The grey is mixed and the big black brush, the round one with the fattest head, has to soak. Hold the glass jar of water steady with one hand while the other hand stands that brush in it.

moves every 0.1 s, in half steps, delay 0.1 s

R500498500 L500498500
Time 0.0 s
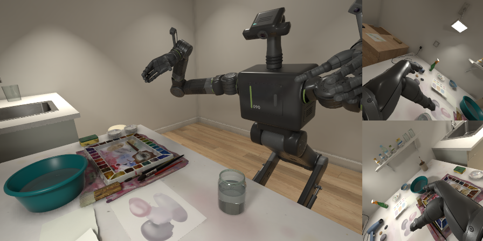C518 R473518460493543410403518516096t515488623i521606624m504606625r487607622l472604602e493550554 L567521351408540505508505600096t515512623i521394624m504394625r487393622l472396602e676546355

hold
Ri501500500r500489501l500498501 L502498501
Ri502500500m501500500r500458494l502476507
Rm502500500r502437467l506446496
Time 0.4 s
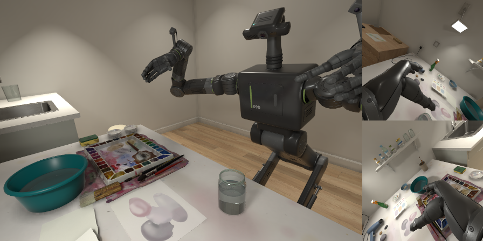C518 R473518460493543410403518516096t515488623i522605624m504606625r487598623l472602604e493550553 L567521351408540505508505600096t515512623i521394624m504394625r487393622l472396602e676546355

Rm502500500r503451448l507440468
Ri501500500l505463455
Rl501490466
hold
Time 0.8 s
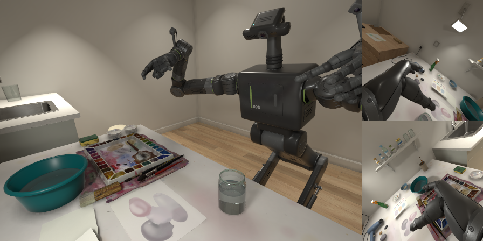C518 R473518460493543410403518516096t515488623i523605624m506606625r490539572l479537569e493550553 L567521351409540505508505600096t515512623i521394624m504394625r487393622l472396602e676546355

Ri500498501r500501495l500501494
R500506497499496492500t500506501i500491501m500494500 L499504502500502500500
R498514490498492480500t500511501i500486501m500488500 L497514500500504500500
R494526482495486465500t500512501i500488500m500488500 L496526499500506500500
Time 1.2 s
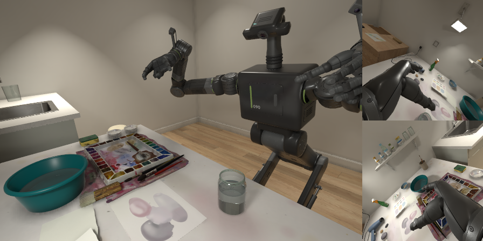C518 R473520459498542409404524513089t515494624i524595626m506600625r490540566l479539560e493551553 L567522351409540506509505599096t515512623i521394624m504394625r487393622l472396602e674550354

R494532476493482452500t500513500i500490500m500488500 L494532498500506500500
R495536475489480441500t500512500i500489500m500488500 L493538496501508498500
R496538476486480436500t500513500i500489500m500488500 L491544498501510498500
R498540477481480432500t500512500i500489500m500488500 L491552498501512498500
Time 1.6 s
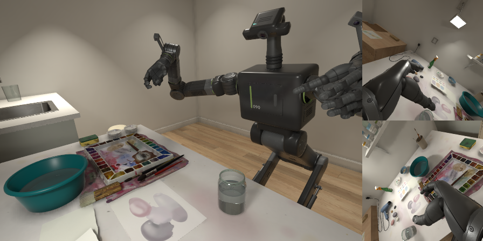C518 R473526454522533408417555500062t515508624i524583626m506586625r490540566l479539560e492554551 L565529351409541511514505599096t515512623i521394624m504394625r487393622l472396602e670561353

R501538480478482432500t500511500i500488500m500488500 L490558500500514500500
R505538481477486431500t500510500i500487500m500488500 L488562498500514500500
R507538482477490431500t500509500i500494500m500488500 L487564500501514498500
R510536482477492431500t500509500i500495500m500495500 L486564501501514498500
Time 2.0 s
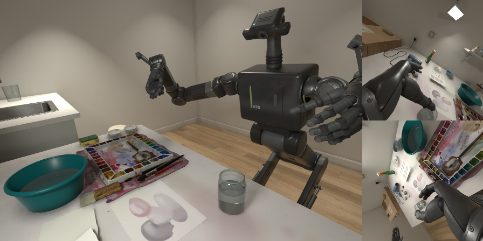C518 R474533450542501409454587480033t515521624i524568626m506570626r490540566l479539560e494563549 L563542350411541520523504597096t515512623i521394624m504394625r487393622l472396602e667578358

R513536485475496430500t500503500m500496500 L485566503501516498500
R514536486477500431500t500504500 L485564503501516498500
R517536488479504431500t500503499i500497499m500497499e536568504 L485564503501516498500
R519532490479508431500t501509498i499495498m500495498r500500497l501501498 L483564504501514498500
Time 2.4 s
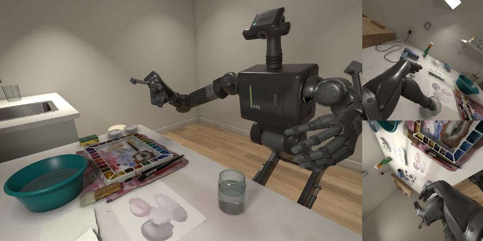C518 R476540446532461414507592461021t515529624i524564626m506564625r490540566l479539560e500578550 L559557351415542531536503593096t515512623i521394624m504394625r487393622l472396602e668591368

R522532489481510429500t500501500i500500499m501500500r499500500l500501500 L481564507501514498500
R520530491485512430500i500502501m500501501r500500501 L480560509501514498500
R522530492485512430500m500502501l500500501 L481558507500514500500
R521530494485514430500 L482556509500514500500
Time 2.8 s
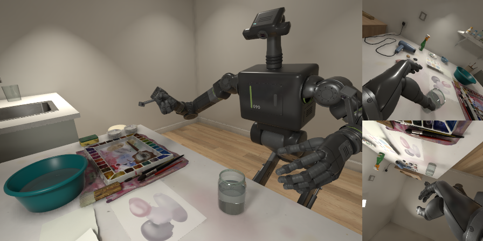C518 R479546445503443418542576450019t515530624i523564625m506564625r490540566l478539560e507588552 L555569353418542539544502590096t515512623i521394624m504394625r487393622l472396602e668595372

R521526494485514430500 L481550510501512498500
R519522495482514431500 L481544510501512498500
R519522495478512432500 L482540509501510498500
R518520497477510431500 L482536509501508498500
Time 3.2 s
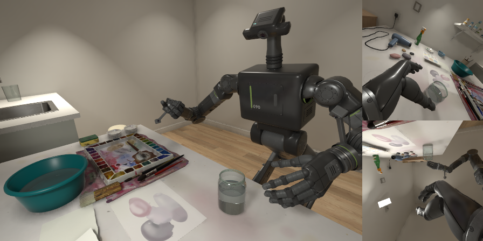C518 R481551444465441427566540436020t515530624i523564626m506564625r490540566l479539560e519597555 L551580355423542547552501585096t515512623i521394624m504394625r487393622l472396602e668598374

R517516496475508433500 L485530508500508500500
R515516497477508431500 L487526510500508500500
R515518497479506431500 L488522508501506498500
R516520500486504429500 L489516507500504500500
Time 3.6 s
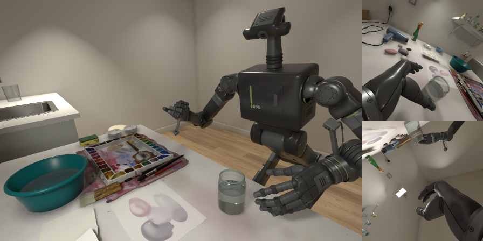C518 R484557443431458440569487429020t515530624i523564626m506564625r490540566l479539560e531606555 L548587357426543552558500582096t515512623i521394624m504394625r487393622l472396602e666600375

R514524502492502428500 L491512505500504500500
R514530502505498431500 L495508503
R514538502521494434500
R512540505535490448500
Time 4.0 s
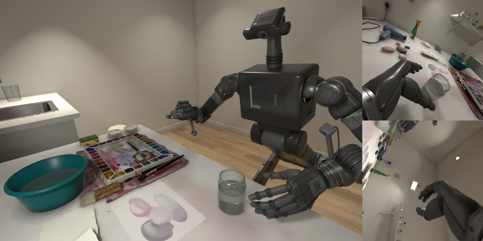C518 R486563443420492440557458429020t515530624i523564626m506564625r490540566l479539560e528599561 L547589358427542554559500581096t515512623i521394624m504394625r487393622l472396602e665600375

R511538506544488466500e415336543
R507534504546488479500e429346519
R505528504544488487500e449372505
R501522506540490492500e467406499 L500498500
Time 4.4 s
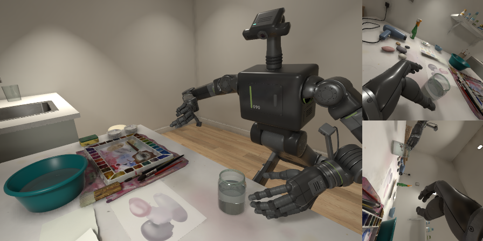C518 R488573444427529438554468422020t515530624i523564626m506564625r490540566l479539560e511568570 L547589358427543553559500581096t515512623i521394624m504394625r487393622l472396602e665600375

R502520504535490493500e478446492
R505520504535490493500e482474487
R506524502537490489500e480490481
R506528502541488485500
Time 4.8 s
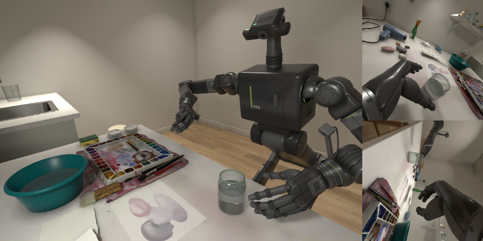C518 R489578445433549444558486420020t515530624i523564626m506564625r490540566l479539560e505554569 L547589358427543554559500581096t515512623i521394624m504394625r487393622l472396602e665600375

R507532501544488482500
R507540501549488473500
R504548501553490461500
R502548501552492453500
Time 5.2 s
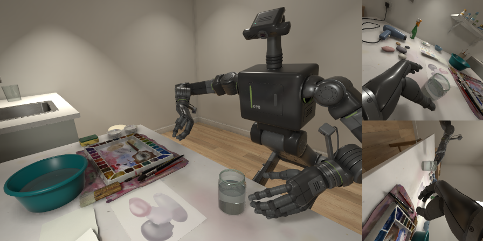C518 R490587446448575459563502423020t515530624i523564626m506564625r490540566l479539560e499556561 L547589358427543553559500581096t515512623i521394624m504394625r487393622l472396602e665600375

R502546501547492450500
R502538501538494454500
R500530503530496460500
R500524503524498468500
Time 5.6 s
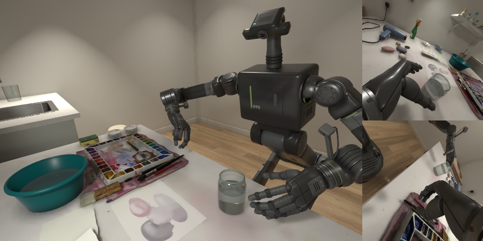C518 R492597447479596484569503427020t515530624i523564626m506564625r490540566l479539560e492562546 L547589358427543554559500581096t515512623i521394624m504394625r487393622l472396602e665600375

R499518502519500474500
R499512502511500483500
hold
R503500503
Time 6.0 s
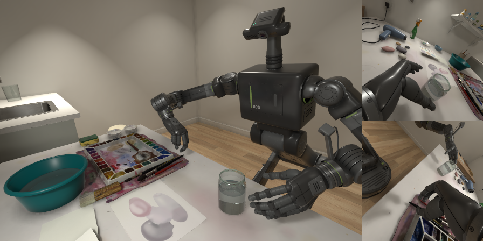C518 R492601447496600495569499428020t515530624i523564626m506564625r490540566l479539560e490565539 L547589358427543554559500581096t515512623i521394624m504394625r487393622l472396602e665600375

hold
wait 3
R502496501 L502496501
hold
hold
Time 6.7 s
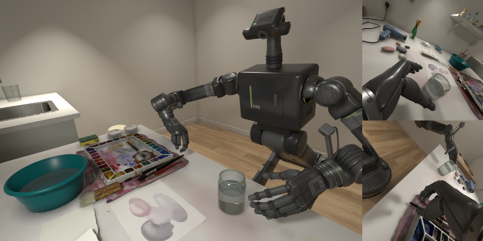C518 R492601448495600495569500428020t515530624i523564626m506564625r490540566l479539560e490565539 L547589358427543554559500581096t515512623i521394624m504394625r487393622l472396602e665600375

hold
R502506501 L492504509
R503514500 L480512517
R503520500 L468520526
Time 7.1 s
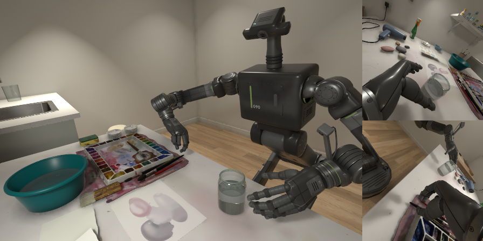C518 R492602448495600495569500428020t515530624i523564626m506564625r490540566l479539560e490565539 L546590359427543554559500581096t515512623i521394624m504394625r487393622l472396602e665601375

R503522500 L460524529
R502522501 L459524531
R502520501 L459524531
R502516501 L464520527500498500500
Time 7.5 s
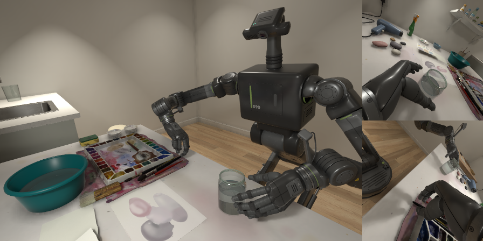C518 R492607447495600495569500428020t515530624i523564626m506564625r490540566l479539560e490567540 L537595365427543554559500581096t515512623i521394624m504394625r487393622l472396602e658606378

R502514501 L470516524
R500510500 L479512519
R500506500 L484508513
L491502508
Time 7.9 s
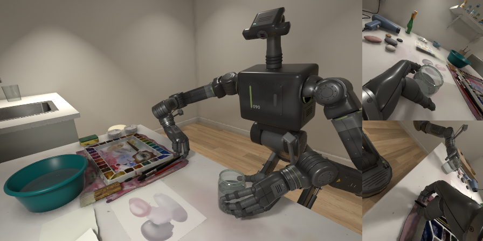C518 R492610447495600495569499428020t515530624i523564626m506564625r490540566l479539560e491568540 L531599370427543553559500581096t515512623i521394624m504394625r487393622l472396602e651611381

hold
hold
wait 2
R502498501t500503500i500496500m500497500
Rt500505500i500494500m500495500
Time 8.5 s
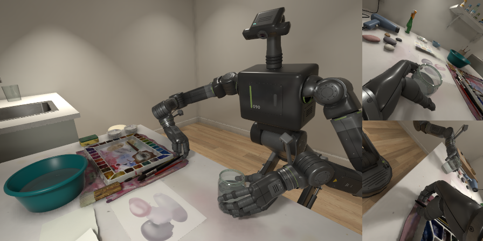C518 R492610447495600495569500428019t515530624i523564626m506564625r490540566l479539560e491568540 L530599370427543553559500581096t515512623i521394624m504394625r487393622l472396602e650611382

Rt500505500i500494500m500495500
Rt500505500i500493500m500495500
Rt500504500i500493500m500495500
Rt500504500i500493499m500495500
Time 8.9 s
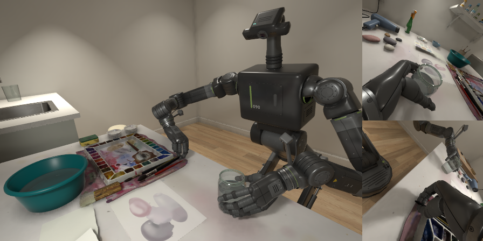C518 R492610447495600495569500428007t515535625i524556626m506558626r490540566l479539560e491568540 L530599370427543553559500581096t515512623i521394624m504394625r487393622l472396602e650611382

Rt500502499i500496499m500498499
Rt500508498i499494498m500496498r500500499l500500499
Rt501512496i498493497m500495497r500500497l501500497
Ri498493498
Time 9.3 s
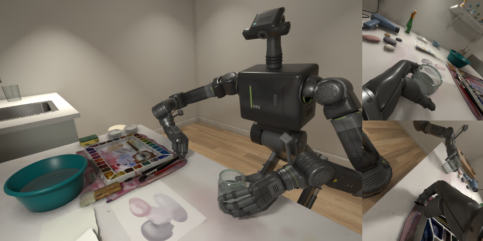C518 R492610447495600495569500428004t515535625i524553626m507555625r490540566l479539559e491568540 L530599370427543553559500581096t515512623i521394624m504394625r487393622l472396602e650611382

Rr500500497l501500497
Rt501511497r500500497
Rr500500497l500500498
Rl500500498
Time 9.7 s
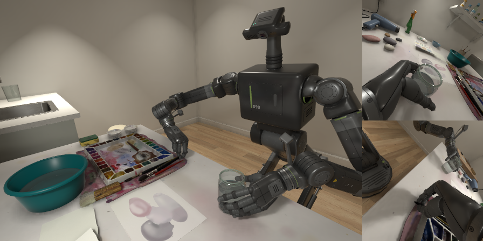C518 R492610447495600495569500428003t515536625i524553626m507555625r490540562l479539556e491568540 L530599370427543553559500581096t515512623i521394624m504394625r487393622l472396602e650611382

Rt501508497i499497498m499498499l500500499
Rt500502499i500503499m499503500r500500502l500500502
Rt500496499i501508499m500507500r500500504l500500504
Rt500495500i501510500m500507500l500499503
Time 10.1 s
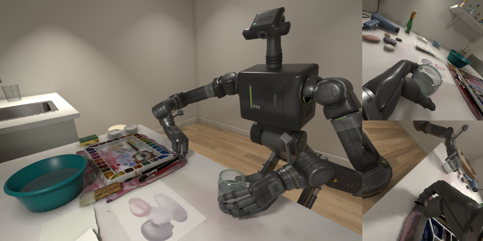C518 R492610447495600495569500428006t515536624i524555626m506557625r490540562l479539556e491568540 L530599370427543553559500581096t515512623i521394624m504394625r487393622l472396602e650611382

Rt500495500i500507500r500501503l500499502
Ri499503500r500500502l500500502
Rt500499500
hold
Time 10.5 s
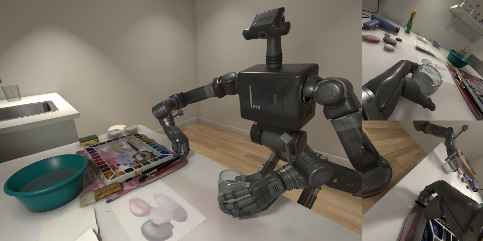C518 R492610447495600495569500428017t515531624i524563625m506563625r491540566l478539559e491568540 L530599370427543553559500581096t515512623i521394624m504394625r487393622l472396602e650611382

hold
R502500501
hold
hold
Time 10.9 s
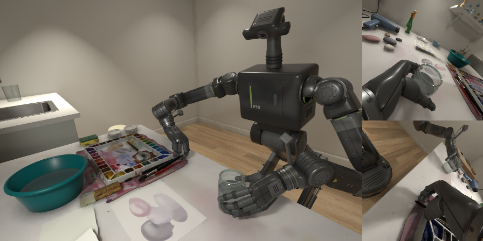C518 R492611447495600495569499428017t515531624i523563625m506563625r491540566l478539559e491568540 L530599370427543553559500581096t515512623i521394624m504394625r487393622l472396602e650611382

hold
Rt500504500i500496500m500496500
Ri500495500
Rt500504500i500495500m500495500
Rt500504500i500495500m500495500
Rt500504500i500495500m500495500
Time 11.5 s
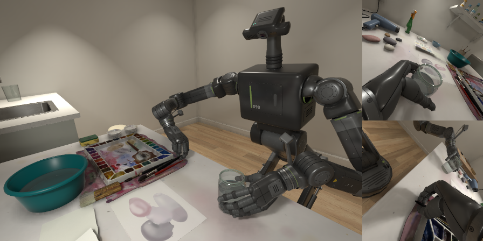C518 R492611447495600495569500428010t515534624i524559625m506559625r491540566l478539559e491568540 L530599370427543553559500581096t515512623i521394624m504394625r487393622l472396602e650611382

Rt501500500i500495500m500499500
Ri500494500m500501500
Rt500503499i500498499m500498499
Rt501509498i499497498m500495498r500500499l500500499
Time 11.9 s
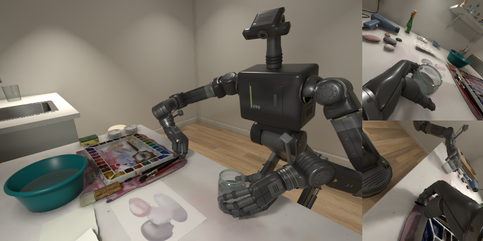C518 R492611447495600495569500428007t515534625i524554626m506557626r491540566l478539559e491568540 L530599370427543553559500581096t515512623i521394624m504394625r487393622l472396602e650611382

Rt501512497i499496498m500494498r500500497l501500497
Ri499496498
Rr500500497l501501497
Rr500500497
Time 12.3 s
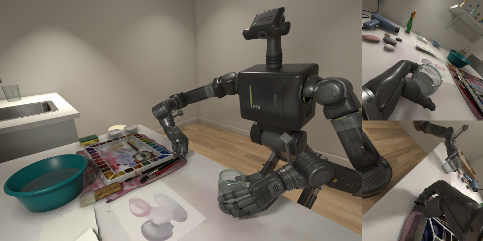C518 R492611447495600495569500428004t515536625i524553626m507556626r491540563l479539557e491568540 L530599370427543553559500581096t515512623i521394624m504394625r487393622l472396602e650611382

Rl500500498
Rr499500497l500500498
Rt501509497
Rt500505499i499501500m499499499r500500501l500500501
Rt500498499i500506500m500505499r500499503l500500503
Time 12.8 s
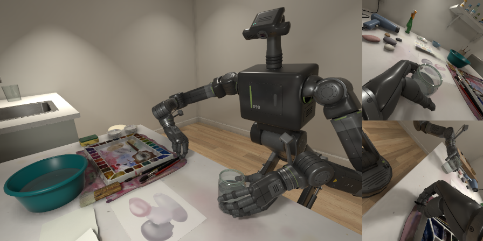C518 R492611447495600495569500428004t515536625i524554625m507556626r490540559l479540554e491568540 L530599370427543553559500581096t515512623i521394624m504394625r487393622l472396602e650611382

Rt500495500i501508500m500507500r500501505l500499503
Rt500495500i500508500m500506500r500501504l500500502
Ri500505500r500501503l500500502
Rt500498500i499502500m500501500r500500502
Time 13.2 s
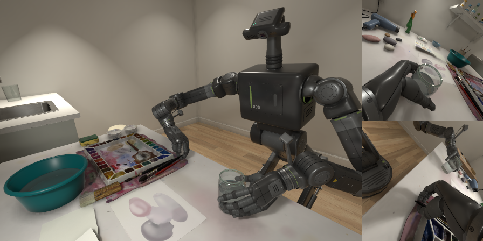C518 R492611447495600495569500428015t515532624i524561625m506562625r490540564l478539557e491568540 L530599370427543553559500581096t515512623i521394624m504394625r487393622l472396602e650611382

Rt500498500l500500502
hold
R503500500l501500501
Re497494500
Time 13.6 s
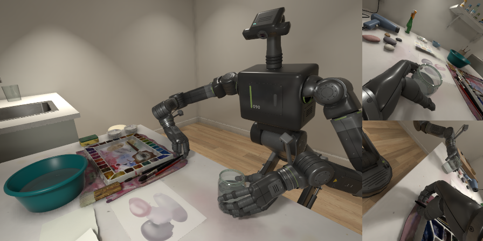C518 R492611447495600495569500428017t515531624i523563625m506563625r490540566l478539559e491568540 L530599370427543553559500581096t515512623i521394624m504394625r487393622l472396602e650611382

R502500501t500501500m500499500
Rt501506499i500498500m500497499r500500498l500500498
Rt501508498i500497499m500496499r500500497
Ri500497499r500500497l501500497
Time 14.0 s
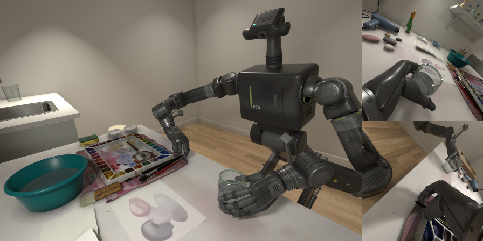C518 R492611447495600495569500428015t515532624i523563625m506562625r490540566l479539559e491567540 L530599370427542553559500581096t515512623i521394624m504394625r487393622l472396602e650612382

Rt500502500r500500497
Rt499495502i500502501m500502501r500500497l500500498
Rt500498501i500501501m500501500r500501498
Rt500504499i500498500m500498499l500501499
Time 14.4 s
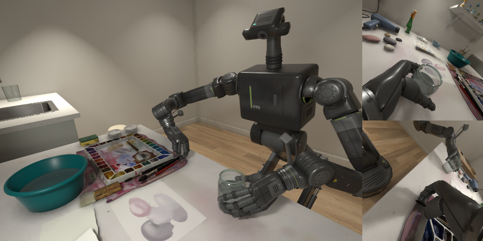C518 R492611447495600495569500428011t515535624i523561625m506560625r490540561l479540556e491568540 L530599370427543553559500581096t515512623i521394624m504394625r487393622l472396602e650612382

Rt501507498i500496499m500496499r500501498l500501498
Rr500501497
Rl500501498
Rr499501498l500501498
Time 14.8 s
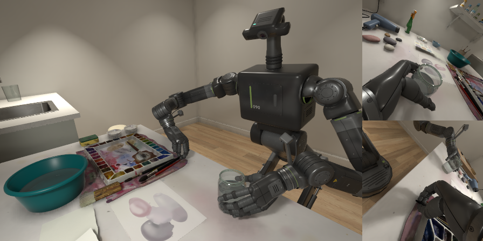C518 R492611447495600495569500428006t515538623i523558624m507559625r490541559l479541554e491568540 L530599370427543553559500581096t515512623i521394624m504394625r487393622l472396602e650612382

Rm499497499r499501498l500501498
hold
Rr500501499
hold
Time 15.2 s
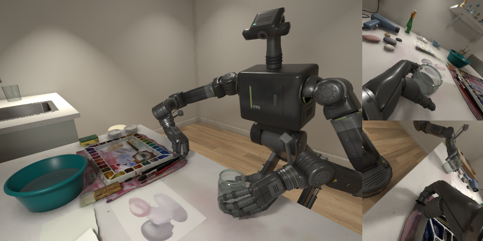C518 R492611447495600495569500428006t515538623i523558624m506559624r490542556l478542551e491568540 L530599370427543553559500581096t515512623i521394624m504394625r487393622l472396602e650612382

hold
hold
Rt500505499i500498500m500497499
hold
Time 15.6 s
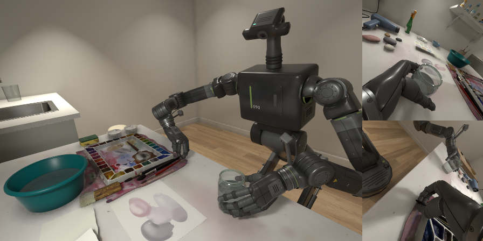C518 R492611447495600495569500428006t516538623i523558624m506559624r490543556l478542551e491568540 L530599370427543553559500581096t515512623i521394624m504394625r487393622l472396602e650612382

Rt500506498m500496499
Ri499497499
Rt501507498
hold
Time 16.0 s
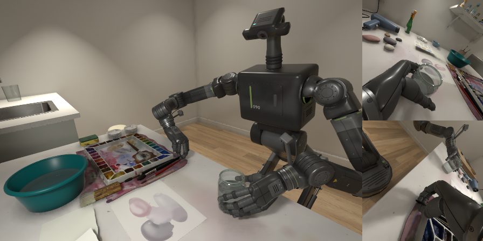C518 R492611447495600495569500428005t515538623i523558625m506558625r490543556l478542551e491568540 L530599370427543553559500581096t515512623i521394624m504394625r487393622l472396602e650612382

hold
Rm500496498
Lt500499500i500501500m500501500r500501500l500501500
R500492500504500498500 Lt500496501i500505501m500505500r500505500l500503502
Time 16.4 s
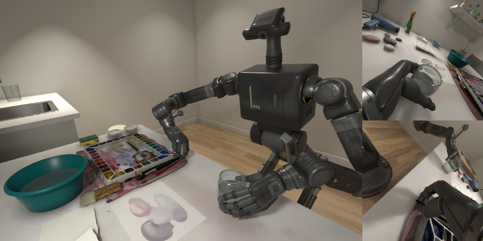C518 R492611447495600495569500428005t516538623i523558625m506558625r490543556l478542551e491568540 L530599370427543553559500581096t515512623i521394624m504394625r487393622l472396602e650612382

R500480500508500494500 Lt500496501i500506501r500505500
R498466499513502487500 Lt500492501i500507501m500505500r500505500
R497454497516502484500 Li500506500m500505500r500505500l500503501
R495442493519502480500 Lt500495500i500505500m500505500r500505500l500503502
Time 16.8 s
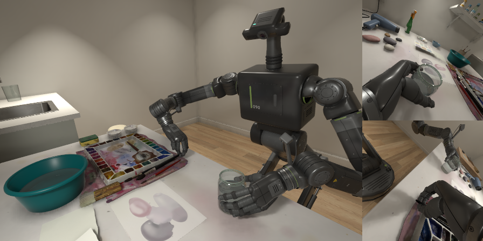C518 R492606447502600502569500427005t516538623i523558625m506558624r490543556l478542551e489567537 L530599370427543553559500581089t515505625i521403626m504400625r488399622l472399604e650612382

R494436492523504475500 Lt500496500i500504500m500505500r500505500l500501501
R494432485523508472500 Lt500496500i500505500m500505500r500505500l500499500
R498434480520512470500 Lt500495500m500505500r500505500l501502501
R501442477516516469500 Lt500495500i500499500m500505500r500505500l501504502
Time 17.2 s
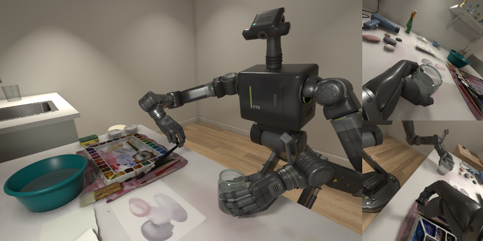C518 R491593445520597516566499425005t516538623i523558625m506558624r490543556l478542551e486563527 L530599370427543553559500581077t515499624i521408625m504406625r488406622l472401605e650612382

R504448477510520469500 Lt499500500m500501500r500505500
R503452474507524470500e497490479 Lt500495500i500504500m500501500r500505500l500507503
R502456473506526471500 Lt500487500i500508500m500503500r500501500l500507503
R499456473507526472500 Lt501480500i500510500m500505500r500502500
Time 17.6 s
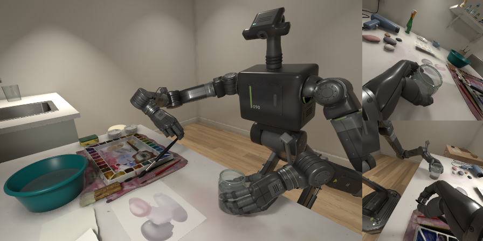C518 R492582440544588518552491415005t516538623i523558625m506558624r490543556l478542551e485561520 L530599370427543553559500581075t515498624i521410625m504408625r487410621l472407608e650612382

R496458473507524472500
R492458472506526471500 Lt501480500i500510500m500506500r500503500l500503500
R492460472506526471500
R489464475507526472500
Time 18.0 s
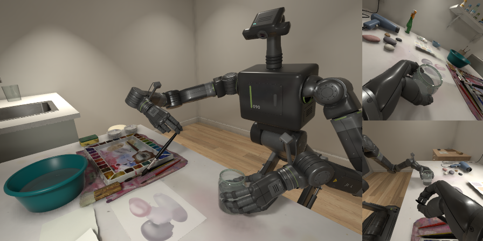C518 R491573434564576512533486407005t516538623i523558625m506558624r490543556l478542551e484561517 L530599370427543553559500581072t515497624i521411625m504408625r487410621l473413609e650611382

R486464476507526472500 Li499509500
R481464479509526471500
R477464481509522471500
R473466485510520469500
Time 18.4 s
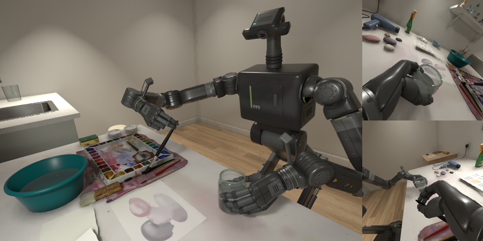C518 R488566429580560502513487402005t516538623i523558625m506558624r490543556l478542551e484561515 L530599370427543553559500581072t516497624i521411625m504409625r487410621l473413609e650611382

R469466487510520466500
R473450483508516468500e497484482
R482426472507514470500
R496410461503510474500 L503498500
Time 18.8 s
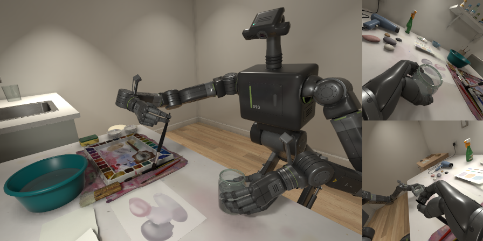C518 R482556425591540495498492400005t516538623i523558625m506558624r490543556l478542551e484560512 L530599370427543553559500581072t516497624i521411625m504409625r487410621l473413609e650612382

R514406455502506478500
R535410451498504483500e502486457
R555418449497502487500
R569430448496500492500
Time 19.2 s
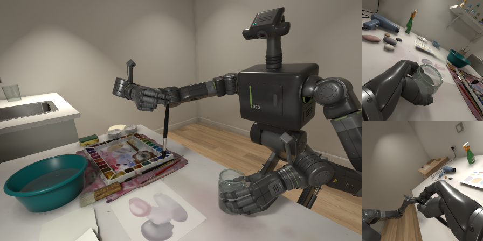C518 R486537415596526491492493401005t516538623i523558625m506558624r490543556l478542551e484554504 L530599370427543553559500581072t516497624i521411625m504409625r487410621l473413609e650611382

R578438447495498493500
R586452444495498493500
R590468442495496493500e508502462 Lt499480499
R594482440494496495500e510506459
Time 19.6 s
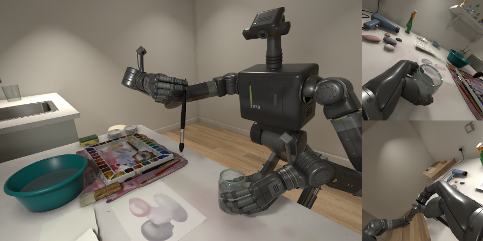C518 R503525403597521492494491401005t516538623i523558625m506558624r490543556l478542551e485553496 L530599370427543553559500581072t516497624i521411625m504409625r487410621l473413609e650611382

R593494442494496495500e513512456
R587502445494494495500e517514454
R579504451495494496500
R569502461494496498500
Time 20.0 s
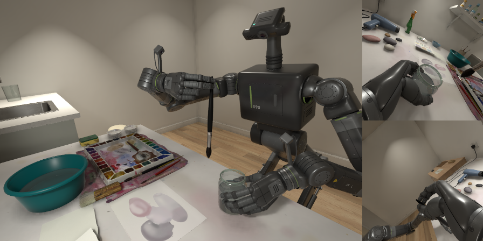C518 R523524389598517496498486401005t516538623i523558625m506558624r490543556l478542551e488556485 L530599370427543553559500581072t515497624i521411625m504409625r487410621l473413609e650612382

R558506468496498499500
R547506474496498499500
R538504479497498500500
R523500488
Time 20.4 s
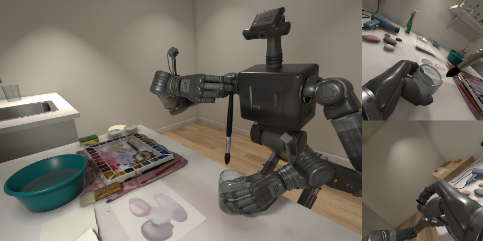C518 R533526384599516497500484401005t516538623i523558625m506558624r490543556l478542551e491557479 L530599370427542553559500581072t515497624i521411625m504409625r487410621l473413609e650612382

hold
hold
hold
R500498503
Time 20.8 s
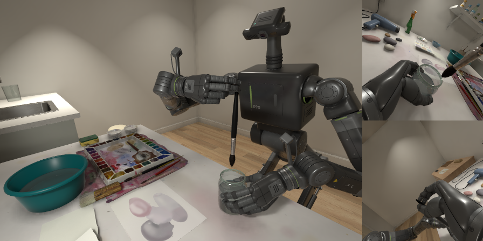C518 R535526382599516497500484401005t516538623i523558625m506558624r490543556l478542551e492558478 L530599370427542553559500581072t515497624i521411625m504409625r487410621l473413609e650612382

hold
R501504496497498500500
R502514486496498502500
R505530488492500504500t499507497m500497499
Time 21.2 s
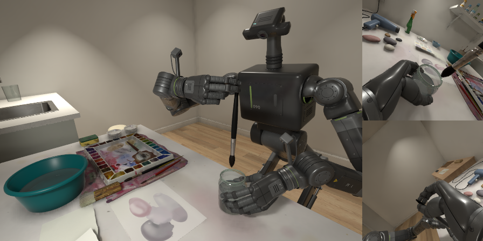C518 R535527381599517498501482402005t516538623i523558625m506558624r490543556l478542551e493559476 L530599370427543553559500581072t515497624i521411625m504409625r487410621l473413609e650612382

R509546502486500507500e502530507
R511560515482500509500
R513568521480500512500
R514570524480500512500
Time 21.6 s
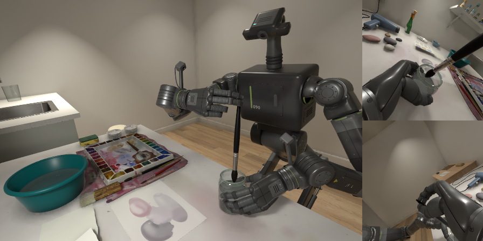C518 R537540382597523495502471404005t515538623i523558625m506558625r490543556l478542551e493567479 L530599370427543553559500581072t515497624i521411625m504409625r487410621l473413609e650612382

R514568524483500512500
R510560519485500508500 Lt501480499i500510500
R508554515486500507500
R507544511489500507500
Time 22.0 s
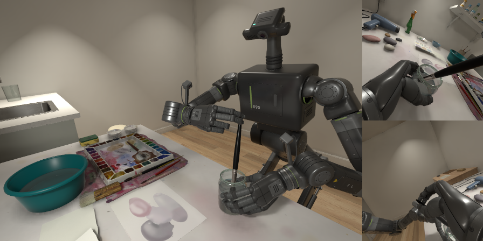C518 R539552385596528493504462408005t515538623i523558625m506558625r490543556l478542551e495576483 L530599370427543553559500581072t515497624i521411625m504409625r487410621l473413609e650612382

R505538509489500507500e507522514
R504528508
R503522505495500503500
R502512504
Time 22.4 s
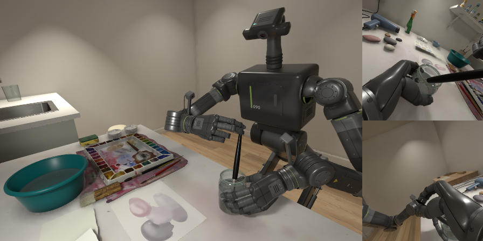C518 R540560387595531491505456410005t515538623i523558625m506558625r490543556l478542551e497581485 L530599370427543553559500581072t515497624i521411625m504409625r487410621l473413609e650612382

Rt500506498
hold
R500498503
Rt500506499i500497499
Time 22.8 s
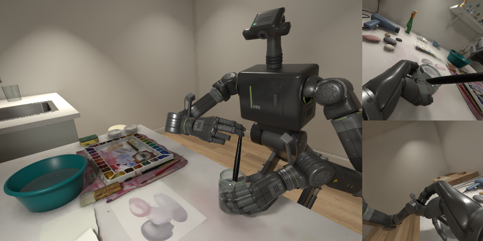C518 R540561387594532490506455411005t515538623i523558625m506558625r490543556l478542551e497582486 L530599370427543553559500581072t515497624i521411625m504409625r487410621l473413609e650612382

Rt500503500i500499500m500498500
Rt500500499i500501500m500501500
Rt500499499
Rt500498500i500502500m500502500
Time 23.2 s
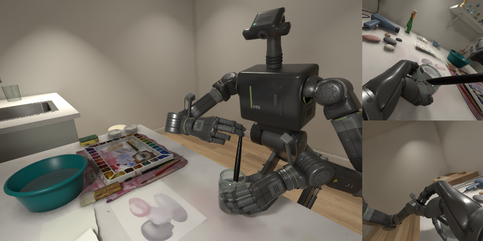C518 R540561387594532490506455411007t515537623i523559625m506559625r490543556l478542551e497582486 L530599370427543553559500581072t515497624i521411625m504409625r487410621l473413609e650612382

Rt500498500i500502500m500502500
Rt500496500i500504500m500504500
Rt500494500i500504500m500505500r500499502l501498502
Rt500494501i500504500r500498506l500499503
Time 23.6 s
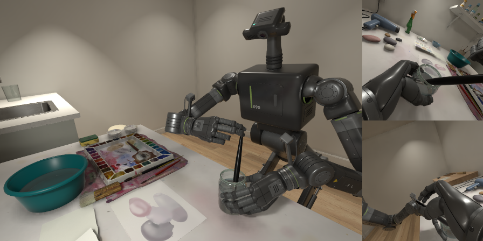C518 R540561387594532490506455411013t515534623i523562625m506562625r490543556l478542551e497582486 L530599370427543553559500581072t515497624i521411625m504409625r487410621l473413609e650612382

Rr500499504l500498506
hold
Rt500499500m500501500r500500502l500500503
Rt500499500l501500502
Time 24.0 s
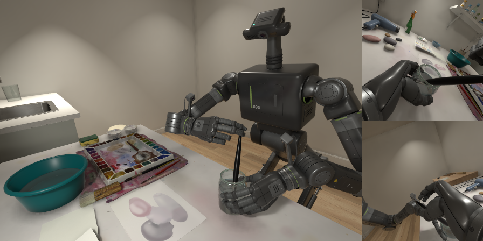C518 R540561387594532490506455411021t515529624i523565625m506565625r490541561l478539557e497582486 L530599370427543553559500581072t515497624i521411625m504409625r487410621l473413609e650612382

Rr500500502
Rr500500502
Rt500498500i501503500m500502500r500500502l500500501 Li499510500m500507499l500501500
R495496503t500492500i501508500m500508500r500500502 Lt500485501i499507501m500504500r500500501l500498500
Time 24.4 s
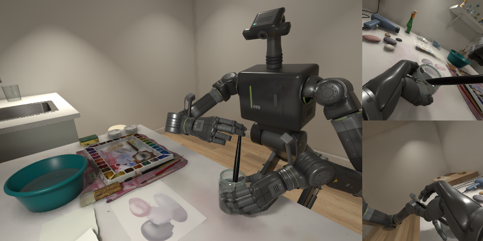C518 R540561387594532490506455411023t515528624i523565625m506566625r490541564l479539559e497582486 L530599370427543553559500581072t515497624i521411625m504409625r487410621l473414609e650612382

R483492504t500487500i500513500m500513500 Lt500499502i500498502m500495501r500496501l499490497
R474488507t500484500i500516500m500516500r500499501 L503498500t500512500i500489500m500488500r500486500l500484494
R468484507t500483500i500517500m500517500r500499501 L503498500t500514498i500487499m500486500r500488500l500488495
R463482511t500482500i500517500m500517500 L507494498t500513497i500489498m500490499r500491499l500493496
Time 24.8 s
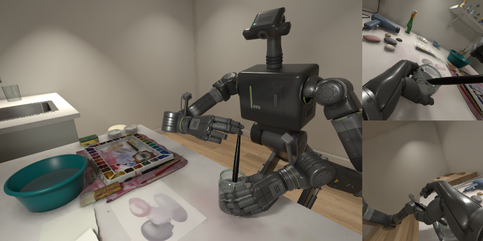C518 R535559388594532490506456411059t515510624i524584625m507585625r490540566l478539559e496581486 L531599370427543553558500581093t515507624i521400626m504398626r487398622l472399604e651611382

R457478514t500482500i500517500m500517500 L515488492t500506498i500493498r500495499l500496498
R452476517t500483499i500512500m500516500 L527480483t500502500i500498499
R451472522 L539474475r500498500l500499500
R451472524i500505500 L551466467t500499500
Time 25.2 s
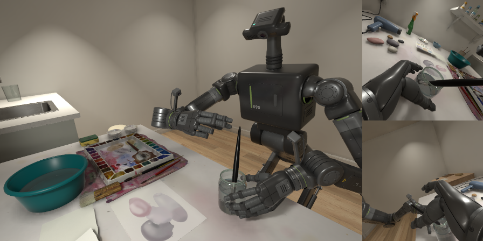C518 R526556390594532490506455411096t515490624i524602625m507604625r490540566l478539559e495579487 L535596367427542553558500581096t515513623i521397625m504393625r487393621l472395602e653610380

R457472527i500504499 L558458462
R463474526e486480514 L560452462
R467476524e487480513 L556452464
R471480523e491484511 L550456468t501500500
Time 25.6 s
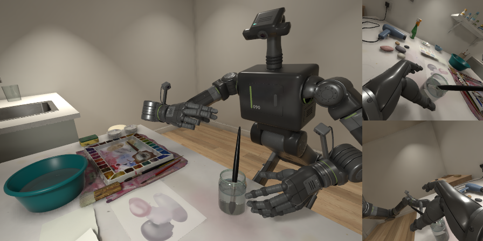C518 R518550395594532490506455411096t515488623i524606624m507606625r490540566l478539559e492575490 L547588358427542553558500581096t515512623i521399626m504393625r487393621l472396602e664601375

R476480522e492488509 L540462474t500500501
R481482520 L534468478
R483486517 L527472483
R490490512 L516482490
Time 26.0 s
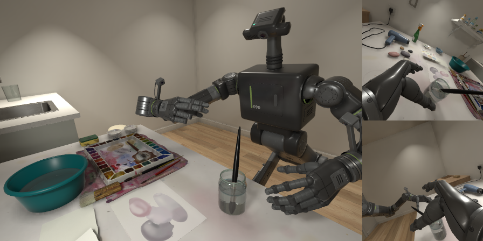C518 R513547399594532490506455411096t515488623i524606624m507606625r490540566l478539559e490572492 L555581353427542553558500581096t515512623i521399626m504393625r487393621l472396602e671594373

R496494507 L508490496
L502496501
hold
hold
hold
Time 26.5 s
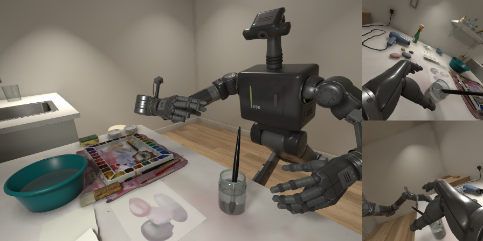C518 R512546400594532490506455411096t515488623i524606624m507606625r490540566l478539559e490571493 L556579351427542553558500581096t515512623i521399626m504393625r487393621l472396602e672593372

hold
L499498504
hold
hold
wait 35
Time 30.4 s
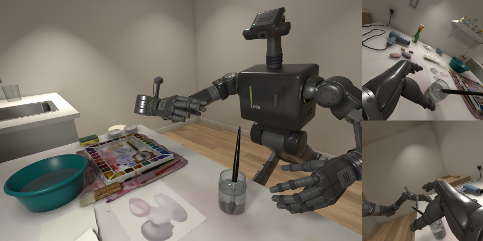C518 R512546400594532490506455411096t515488623i524606624m507606625r490540566l478539559e490571493 L556579352427542553558500581096t515512623i521399626m504393625r487393621l472396602e672593372

done
